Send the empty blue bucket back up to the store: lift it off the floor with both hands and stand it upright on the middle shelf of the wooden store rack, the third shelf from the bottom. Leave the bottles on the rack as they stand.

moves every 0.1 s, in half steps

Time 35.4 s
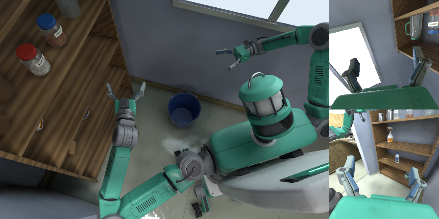C568 R577740417407507464468528590116e660668397 L466692356494507600400499494116e455734233

R503498499 L503496499
R504500500498500499500 L501500503501500503500
R506506500496502500500 L500508511503500510500
R507514503492504499500 L500524523505500519500
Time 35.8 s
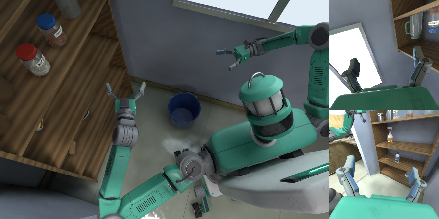C568 R578741417407506465468530590116e660668397 L465694358494506600400495494116e455734233

R510522506485506499500 L502536533506502528500
R514532508480508497500 L511554539507506537500
R518542509475508497500 L523570541506512545500
R520546510474510496500 L539584537504518551500
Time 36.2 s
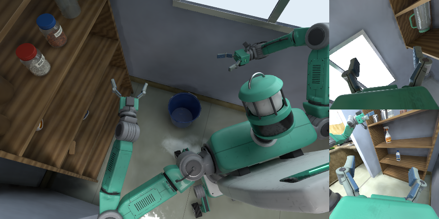C568 R580748419405504469474544586116e661673401 L468707366499500600405468499116e454734233

R522550511472512495500 L550592532501522554500
R522552509472512494500 L555596525497524552500
R522552509472512494500 L556600522495524552500
R520554510472512495500 L556600517495524552500
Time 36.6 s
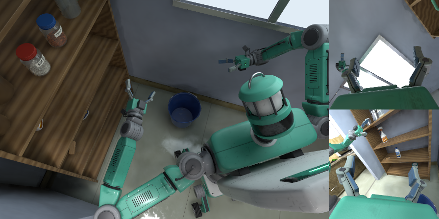C568 R584759422403502477483561577116e662681406 L478727372515504599425436514116e453733235

R520556510472512495500 L554604515492526553500
R522558511472514494500 L551606513491526552500
R522558509474514494500 L546606514493524551500
R521560508474514494500 L542604512495524552500
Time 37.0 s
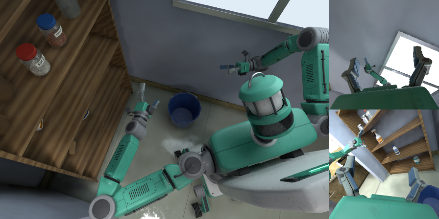C568 R588772424401502486492576565116e664690410 L488749374528516595457414528116e449730241

R521562508474514494500 L539604511495524552500
R522562509472516494500 L537604510495524552500
R523562507474516494500 L532602510497522552500
R521560506477514493500 L530594512498520549500
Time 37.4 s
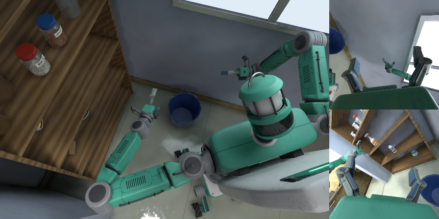C568 R592785426400504496502587550116e665700414 L494770377534530589496406533116e445730252

R519556505479514494500 L524584511500518545500
R519558505479514494500 L522584511500520545500
R520564503477516493500 L522590511501520548500
R520570503477516493500 L524594511504522551500
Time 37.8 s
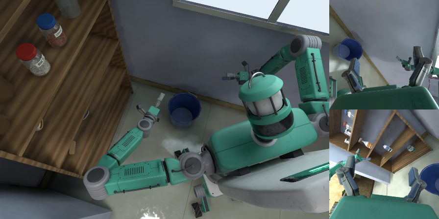C568 R596798427401509505510593535116e666709416 L498789379535540584530410531116e441729266

R520574503475518492500 L523594513506522552500
R522576504475518492500 L521592512506524552500
R522578504475518492500 L519590512507524554500e501516597
R523578502477518493500 L518588514508524552500
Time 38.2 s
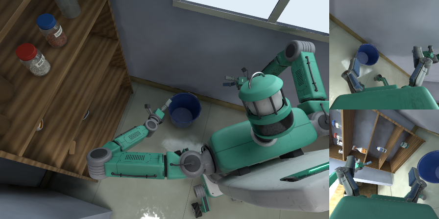C568 R600815428402516515518597516116e667721418 L502808382533549581566427518116e439731285

R522580500477520493500 L519588512508524552500
R520582497478520491500e507562498 L519586512510524553500
R520584497478520491500 L520584510510524551500
R520584497478522491500 L520584510510524551500
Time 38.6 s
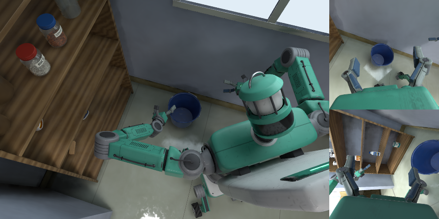C568 R603830428406523524523597500116e668734418 L505824385529554580587451502116e443735305

R521586495477522493500 L520584510510524551500e534538590
R521584495479522494500 L521584508510526551500
R522586493479522492500 L519584505511526549500
R521586491479524492500 L520584503511526549500
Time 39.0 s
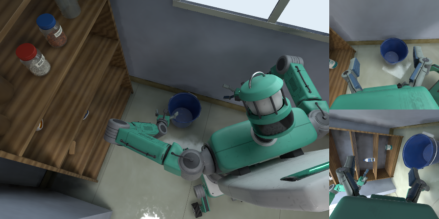C568 R608850427412533535527594478116e668747415 L510845387523556579597489480116e450744322

R519586490479524494500 L521584502511526549500
R520586488481524495500e507568477 L519586501510526551500
R521584489481524495500e501568475 L518588498510526551500
R522586487483524494500e500566472 L515590495511526549500
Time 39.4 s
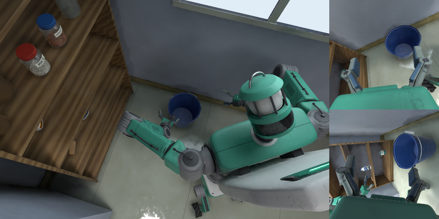C568 R612868425420541544525589461116e669761411 L513863387518557580589525462116e462756336

R520584486483526494500 L514592492509526549500
R522586483482528495500 L511596489508528550500e569576522
R521582485484528496500 L509596488508528550500
R522584483486526497500 L501600485508526550500
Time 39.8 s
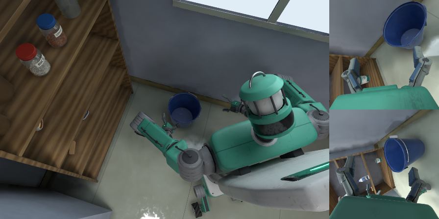C568 R616886422430549552518583447116e668775404 L515883385514557581566556449116e476771341

R520582482486528497500 L500600489509526549500
R520574482488526498500 L500590494509524544500
R516560487493524497500 L504574500507520537500
R511544489496518499500 L507552503506516528500
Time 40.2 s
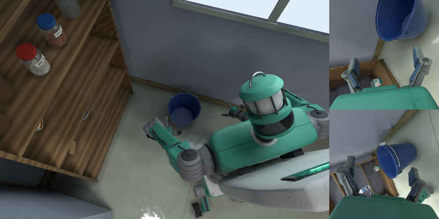C568 R619901419441554560509579439116e666788394 L516901385511556582537574445116e492786339

R508530490496512499500 L509532505505510519500
R505516493498506499500 L505514504503506510500
hold
R500498500
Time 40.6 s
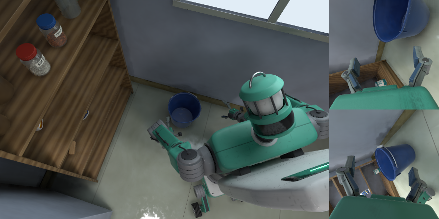C568 R620905418443554562507578438116e665792390 L517905386511555583530578445116e497791337

hold
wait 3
R501494498 L501494498
hold
hold
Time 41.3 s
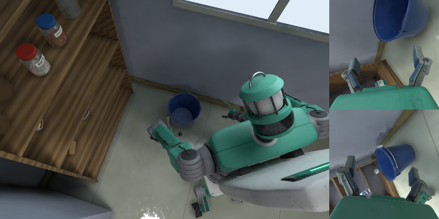C568 R620904418443554561507578438116e665791390 L517904385511555583531577445116e497791337

hold
B502500501
B511498507
B526496517
B540494526
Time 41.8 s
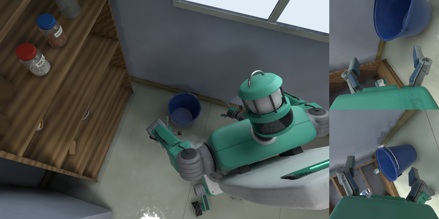C568 R617904423442554561509578438116e663791396 L514904388509555583532578446116e495791340

R499500504 B548493530
B546493529
R501496498 B535494522
L501496498502500501500 B517497511
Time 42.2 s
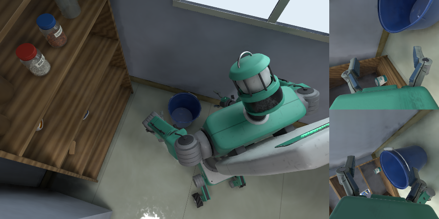C568 R604904442437555555513578439116e652791418 L505904399503555583536577448116e490791349

hold
hold
hold
hold
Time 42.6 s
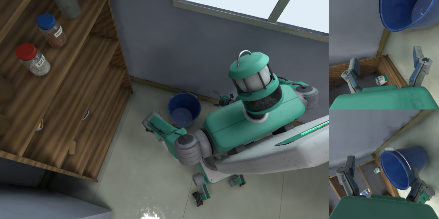C568 R603904443437554555514578439116e651791419 L504904399502554584536578448116e489791349

hold
hold
R500498500 L500500500
R500506500e498510499 L500506500e500510500
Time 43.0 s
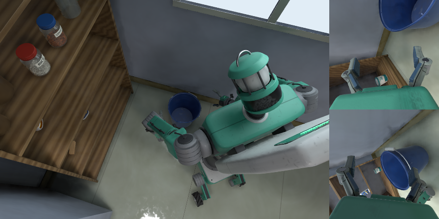C568 R603904443437554555514578439116e651791419 L504904399502554584536578448116e490791349

R501516498e500520500 L501516498e500520500
R501528498e500532500 L501526498e499530502
R500536500e501540498 L500536500e502540501
R500546500e498550493 L500546500e505550498
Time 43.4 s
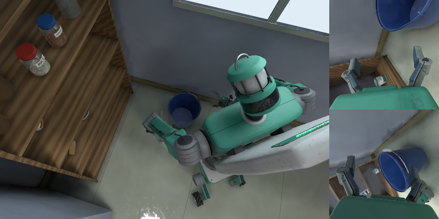C568 R603910443437554555514578439116e651797419 L504910399502554584536578448116e490797349

R501552498e497554490 L501552498e508554495
R501550498e497552492 L501548498e506552496
R501544498e499548497 L501544498e503548499
R502540501e500544500 L500540500e500544500
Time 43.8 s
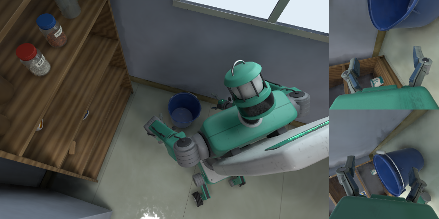C568 R603921443437554555514578439116e651808418 L504921399503554584536578448116e491807348

R502540501e500544500 L500540500e503544499
R500538500e500542500 L500538500e500542500
R501540498e498544499 L501540498e503544499
R500538500e500542500 L500540500e502544501
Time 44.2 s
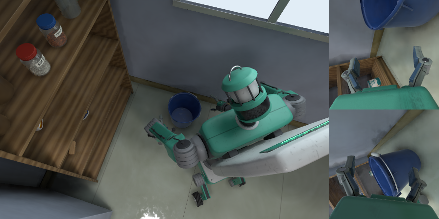C568 R603929443437554555514578439116e651816418 L504930399502554584536578448116e491816348

R500542500e499544497 L500542500e503546499
R500540500e500544500 L500538500e500542500
R501540498e498544499 L501540498e500544500
R500540500e500544500 L500540500e502544501
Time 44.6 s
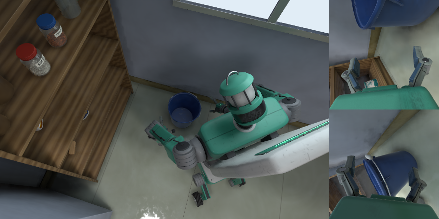C568 R603938443437554555514578439116e651825417 L504938399502554584536578449116e491825348

R500540500e500544500 L500542500e502546501
R501540498e500544500 L500540500e499544502
R500540500e499544502 L500540500e500544500
R500542500e499546497 L500542500e500546500
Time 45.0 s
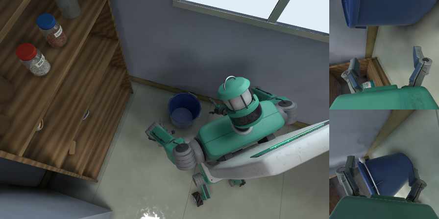C568 R603947443437554555514578439116e651834418 L504948399503554584536578448116e491834348

R500542500e500546500 L501542498e500546500
R501542498e500546500 L501540498e500544500
R501536498e500540504 L500536500e497540503
R500528500e502534511 L500528500e491534507
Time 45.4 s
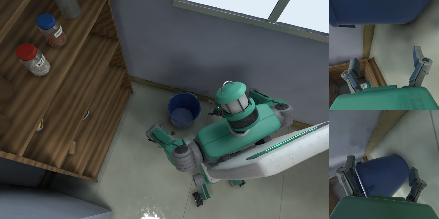C568 R603956443437554555514578439116e651843418 L504956399502554584536578449116e491843349

R500518500e503522510 L501518498e492524505
Re500512504 L500508500e497512501
R500498500
L500498500
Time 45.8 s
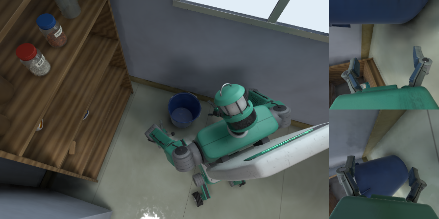C568 R603959443437554555514578439116e651846420 L504959399502554584536578449116e489846349

hold
hold
R487504501 L506504511
R468512505 L518512526
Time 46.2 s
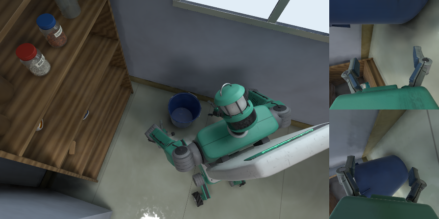C568 R603959443437554555514578439116e651846419 L504959399502554584536578448116e490846349

R446522507 L532522545
R434530509 L539528554
R440526507 L536524550
R457516505 L525516535
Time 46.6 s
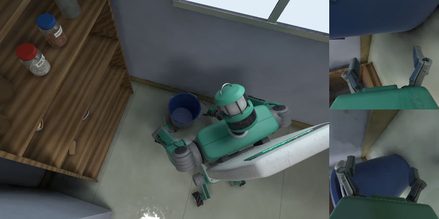C568 R591965444437554555514578439116e643853409 L511965410503554584536578449116e502853348

R480506503 L512506518
hold
hold
hold
hold
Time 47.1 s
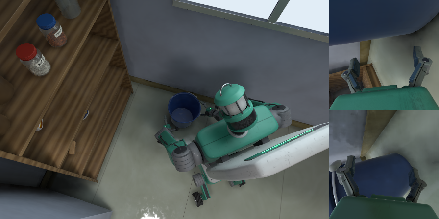C568 R588966445437554555514578439116e641854407 L513966412503554584536578448116e505854348

R491498501 L504498506
R482500502 L512500513
R468502499500502500500 L524502522499500502500
R462502498 L530502527
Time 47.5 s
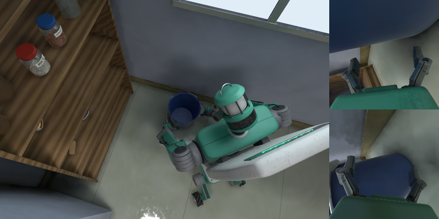C568 R584967445437554556513578439116e639856404 L516967416502555584535578448116e508855347

R459502495 L530500527
R467498498 L524500522
R472498494 L521498517
R475496497 L523496513
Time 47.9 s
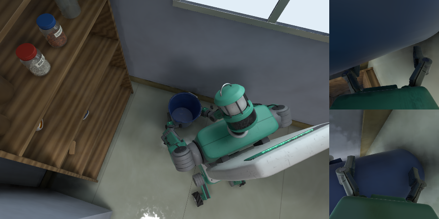C568 R577967445438554556513578439116e635858397 L520967420502555584536578448116e516858346

R479498494 L519496512
R476496491500498500486 L522496511502502501486
R478496489 L522496511
hold
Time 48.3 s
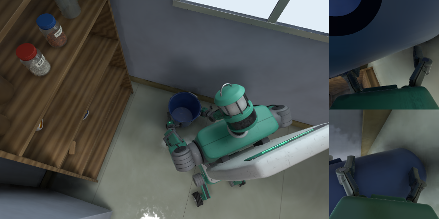C568 R576968445438554557511578438116e634860393 L521968421501554584537578450116e519860344

hold
hold
hold
L524494505499504502500
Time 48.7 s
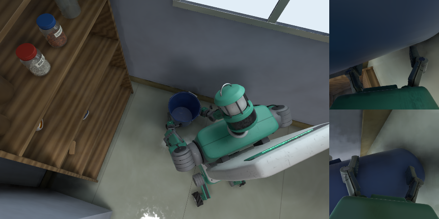C568 R576968446438555557512577438105e634860394 L520968421500554584537578450105e520860343

R482488486 L524486505
R480476486 L524476505
R479458488 L522458509
R479448488e505448581 L523448507
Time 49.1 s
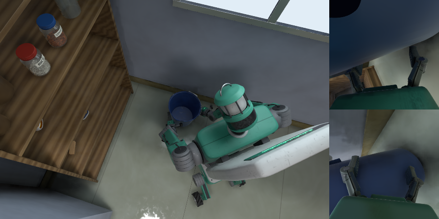C568 R576965445439555557512578438105e635855403 L521964421499554584537578450104e512854350

R478452489500494500500 L522452509e454456540
R479464488 L523464507
R479476488 L523478507
hold
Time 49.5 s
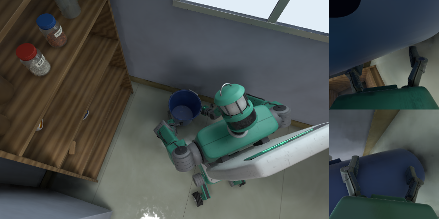C568 R576958445439555557512577438105e637848413 L520958421499555584537578449104e504847356

hold
hold
R479492488 L526492506
R479486488e490492494 L523486507e512492502
R479474488e490482494 L523476507e512482502
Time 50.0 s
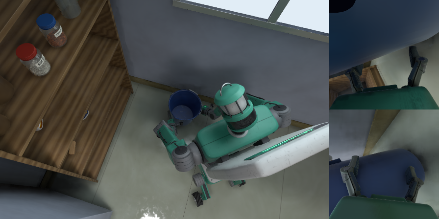C568 R576957445439555557512577438105e637847414 L520957421499555584537578449104e503847356

R479464488e490472492 L523464507e512472502
R479456488e490464494 L526456506e512464502
R479448488e490456498 L523448507e509456505
R480438486e491448507 L523440507e502448511
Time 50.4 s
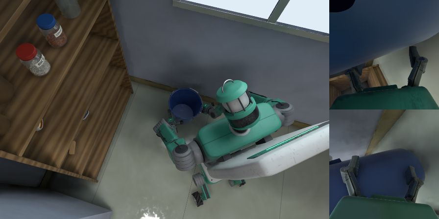C568 R576948445439555557512577438105e637840414 L521948421499555584537578449104e503839356

R480440486e492448505 L523442507e503448510
R478446489e490454498 L523446507e509454505
R477448487e490456494 L523448507e509456504
R479446488e489456496 L523448507e509454504
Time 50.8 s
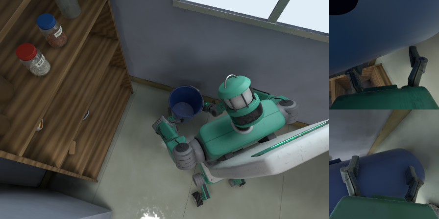C568 R576939445439555557512577438105e637829415 L521939421499555584537578449104e502829357

R479450488e488458491 L523450507e512458502
R479452488e488460491 L524452505e514458503
R478448485e490456494 L524450505e511456504
R479448488e490456494 L523450507e511456504
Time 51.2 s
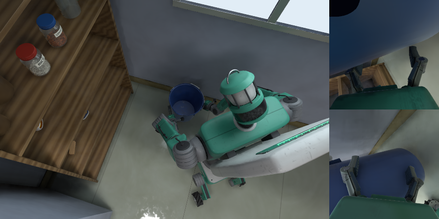C568 R576929445439555557512577438105e637820415 L521929421499555584537578449104e502820357

R479448488e490456494 L523448507e511456504
R479448488e490456494 L524448505e509456504
R479446488e491454496 L524446505e509454505
R477450487e488458493 L523450507e512458502
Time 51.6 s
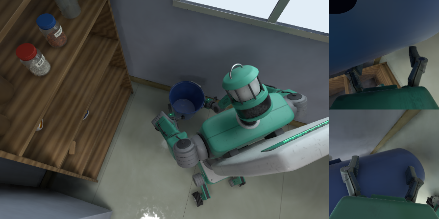C568 R576921445439555557512577438105e637811416 L521921421499555584537578449104e502810357

R479450488e490458494 L523450507e512458502
R480450486e490458494 L523450507e512458502
R479450488e490458494 L523450507e512456502
R477450487e490458494 L523450507e511456504
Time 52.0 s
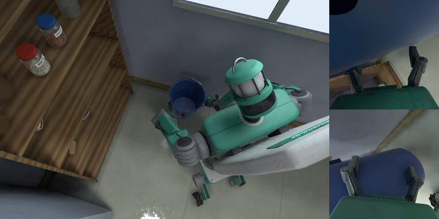C568 R576911446439555557512577438105e637802415 L521911421499555584537578449104e502801357

R478452485e488458493 L524452505e512458502
R480448486e489456496 L524450505e511456504
R479450488e490458494 L524450505e512458502
R479448488e490456494 L523450507e511456504
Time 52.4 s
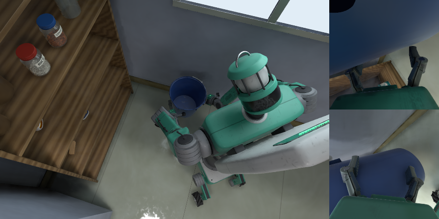C568 R576902446439555557512577438105e637793415 L521902421499555584537578450104e502792357

R477452487e489460489 L523454507e515460501
R478460485e488468482 L523460507e521468495
R479470488e488478480 L524470505e521478495
R480480486e488488487 L524482505
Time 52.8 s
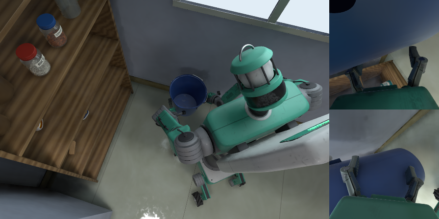C568 R576896446439555557512577438105e637786413 L520896421499554584537578450104e503785356

R480490486e490498494
hold
hold
hold
hold
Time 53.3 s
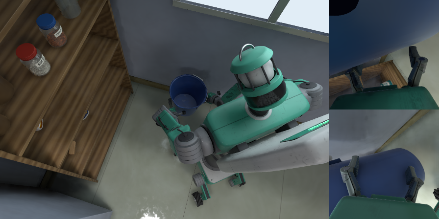C568 R576896445439555557512577438105e637785413 L520895421499555584537578449104e504785356

B501501503
B504505511
B508510523
B512515536
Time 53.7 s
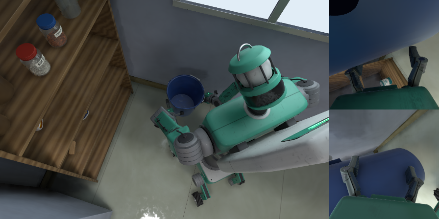C568 R568896445436555554514577438105e632785415 L514895419495555584539578451104e501785353

B515520548
B518524559
B521528568
B523530575
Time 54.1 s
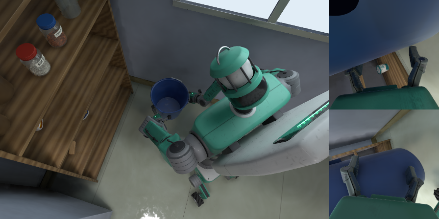C568 R535896441428555542525577442105e605785422 L486895405481555582547578458104e485785340

B524532579
B525533582
B525534582
B525533581
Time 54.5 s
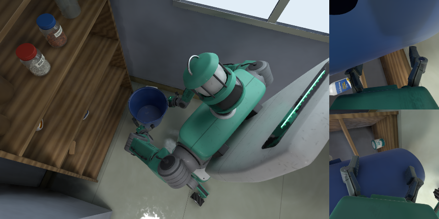C568 R492896427420555525537577449105e566785425 L453895381463555575555578470104e468785318

B524532577
B522529571
B519526563
B516521554
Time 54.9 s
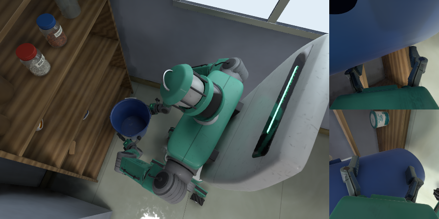C568 R463896410417555510546577456105e531785419 L432896357451555568560578481104e457785295

L518492520 B513517543
B510512530
B506507517
hold
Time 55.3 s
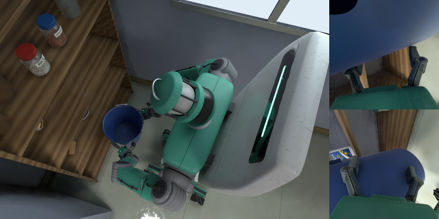C568 R448895398417555503550577461105e516785414 L423895343444555563561578486104e453785283

hold
hold
hold
hold
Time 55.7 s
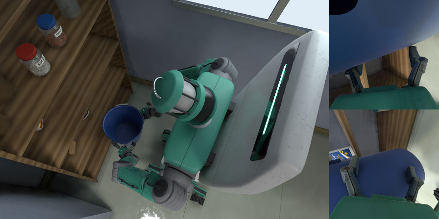C568 R449895399416555502550577461105e516785414 L423895344444555563561578486104e453785283

hold
R494484476 L515484521
R495472479 L517474524
R494456483 L516456525
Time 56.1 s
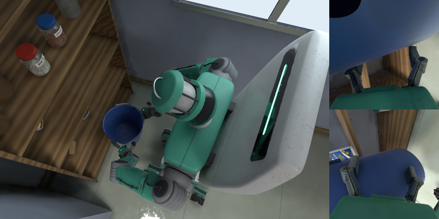C568 R449894399417555503550577461105e515783416 L423893344444555563561578486104e451783283

R493442484 L517442528
R494424487 L518424531
R495410490502492501500 L521412534500504500500
R494394493499490502500e468414561 L523396535500502500500e446424511
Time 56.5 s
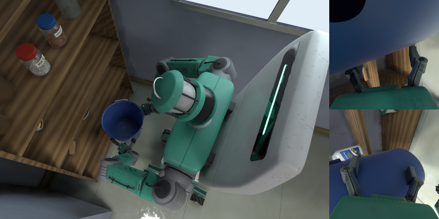C568 R450878401417555503550577461105e509771427 L425878346443555561561578487104e441772284

R493384495499488502500e472406562 L527384536502502501500e448418508
R493376495499486502500e476400557 L527376536502502501500e453414512
R493374495499486502500e481396550 L527376536502500501500e460414515
R491374496499486502500e485394545 L527376536502500501500e468416516
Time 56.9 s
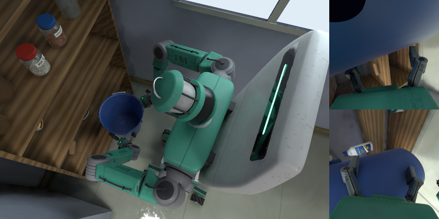C568 R450858405417555499552577463104e505751440 L427858348441555560562578489104e431755284

R490376494499486502500e491394539 L527376536502500501500e472416517
R490374494499486502500e497392535 L525374535502500501500e477416515
R490374494499486502500e503392531 L526374534502498501500e482416514
R488374491501486503500e507390526 L526374534501498503500e486418514
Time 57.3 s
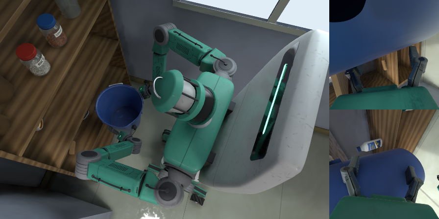C568 R450831409417556493554577467104e506729450 L430832351437555555562578493104e425738285

R488374491499486502500 L526374534501498503500e490416515
R489374489499486502500 L526374534502500501500e491416507
R489374489499486502500 L524372533502500501500e496414509
R490374487499486502500 L523374530502500501500
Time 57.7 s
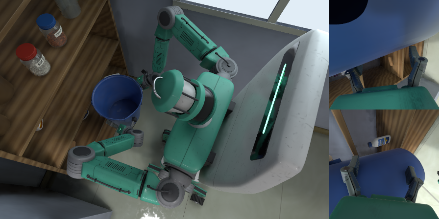C568 R449808412418556488556577470104e512707455 L433808354434555551563578497104e423722285

R490372487501488503500 L522372532502502501500e504410506
R491374486501488503500 L519374533502502501500e506410500
R488374487 L515374534e509412493
R478376489499490502500 L503376536501504503500e511410487
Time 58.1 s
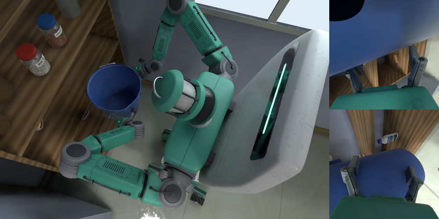C568 R448784415418556485558577472104e522685456 L434784356432555549563578500104e423704284

R464380493 L487380540e513412477
R441392497 L461394545e512422468
R422410502 L438410549e510438463
R402434503 L418434552e506460468
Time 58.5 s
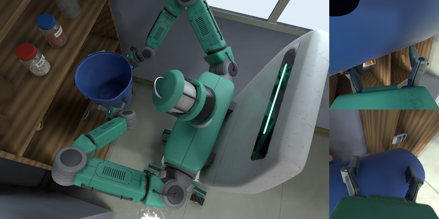C568 R436766421419556483558577473104e530671454 L424766362432555548563578500104e425689276

R393456506 L406456554e502482479
R389476504501496503500 L403476552e498500493
R392486503 L406486549e497506501
R397492501 L413490548e496514509
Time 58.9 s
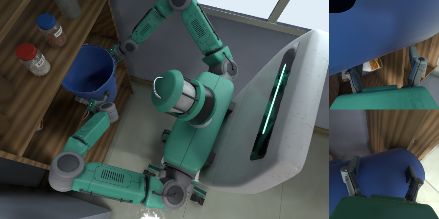C568 R414763428418555484558577473104e523676452 L402763369432555549563578500104e425687272

R404492499 L418490546e498516516
R409494497 L423492543e498518521
R412494496 L426492542e500518528
R416494495 L432494542e500518532
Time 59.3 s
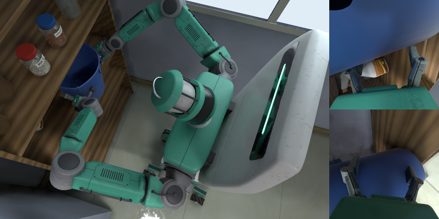C568 R396763433418555483558577473104e514686451 L384763374432555549563578500104e424690273

R423496494 L439496541e502520535
R431498490 L447496537e502522535
R440500488 L457498535e502522535
R448502484 L464498531
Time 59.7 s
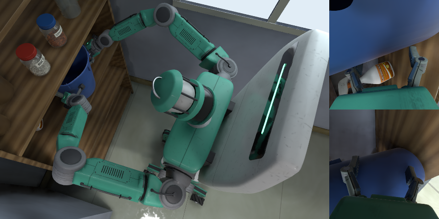C568 R384764437418555484558577473104e507697448 L372764378432554549562578500104e424694277

R455502483 L471500530e508510542
R462502481 L480500529500506500500e513502544
R467500481 L483498528e513502544
R472500478 L488496525e511506539
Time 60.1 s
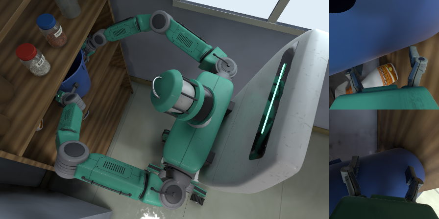C568 R376765439418555484558577473104e502705445 L363765380432554549562578500104e425694282

R473500477 L491498524e512506537
R478506474 L496502522e510508534
R482508474 L500506522e510510536
R489512472 L505508519
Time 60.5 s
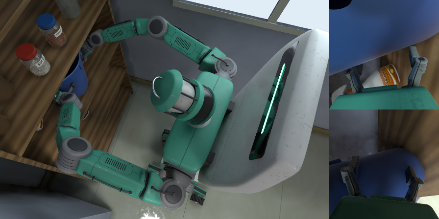C568 R372767441418555484557577473104e498711442 L359767381432554549562578500104e427694286

R494508472 L510506519
R497504469 L513502516
R497504469 L515502517
hold
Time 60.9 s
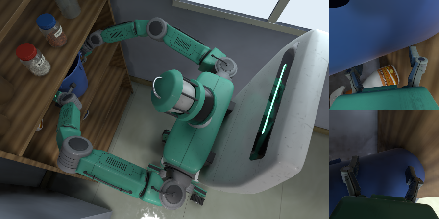C568 R372768441418555484558577473104e498712441 L359768381432554549562578500104e427695287

hold
R501502481501494503511 L512500507500506500512
R504500491 L510496495
R506498507 L505494482
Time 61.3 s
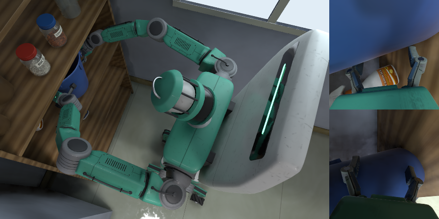C568 R372768441419555482558577474103e498713441 L359768380433554550563578500103e426695286

R512494520 L503492471
R525490525 L509492461
R535488516 L521492463
R544490502 L537494471e493496469
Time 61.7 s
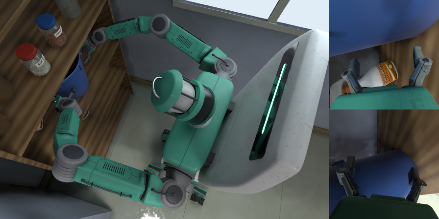C568 R377767445418554482557578474115e502712446 L362767374433554551562578499116e425692280

R554494489 L550496476
R566496480 L564498478
R578496475 L578496476
R593494471 L592498473e499490474
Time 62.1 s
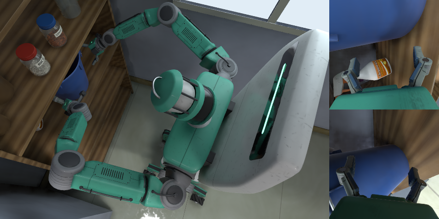C568 R390767441418554482557578474115e511702453 L376767370433554551562578499116e425689273

R604496465 L602498469e499492474
R611496463 L610498465e500490478
R611496463 L612498466e502490490
R610496465 L612500466e502490494
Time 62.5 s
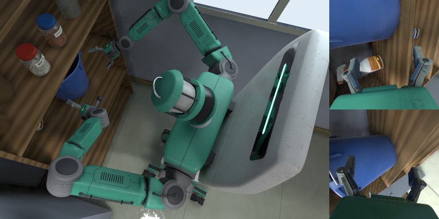C568 R413767434418554482557578474115e522687458 L398767363433554551562578499116e425686268

R605498466 L607500468e503494503
R591496471 L593498471e503494508
R574496475 L575500478e502498511
R552498482 L553500484e502500511
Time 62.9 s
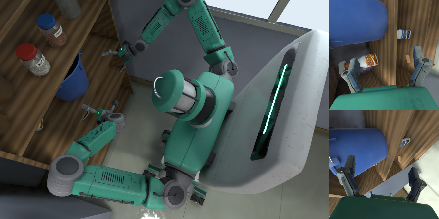C568 R430767429418554482557578474115e532679460 L415767358433554551562578499116e425685269

R535498488 L535500488
R517498494 L518498492
R506496496
hold
hold
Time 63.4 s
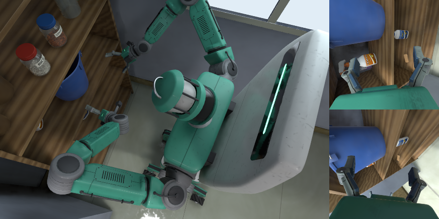C568 R433767428418554482557578474115e534677460 L419767357433554551562578499116e426684270

hold
hold
R500496496 L501498496
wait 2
R501496496
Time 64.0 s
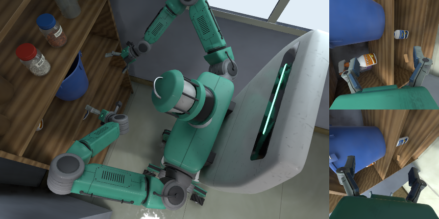C568 R433767428418554482557578474115e534677460 L419767357433554551563578499116e426685270

hold
hold
hold
hold
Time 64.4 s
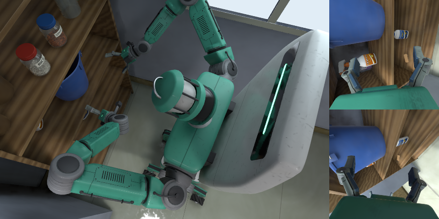C568 R433767428418554482557578474115e534677460 L419767357433554551563578499116e426685270

hold
hold
hold
hold
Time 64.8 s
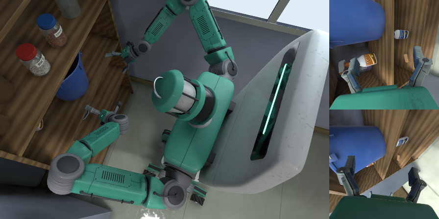C568 R433767428418554482557578474115e534677460 L419767357433554551563578499116e426685270

done
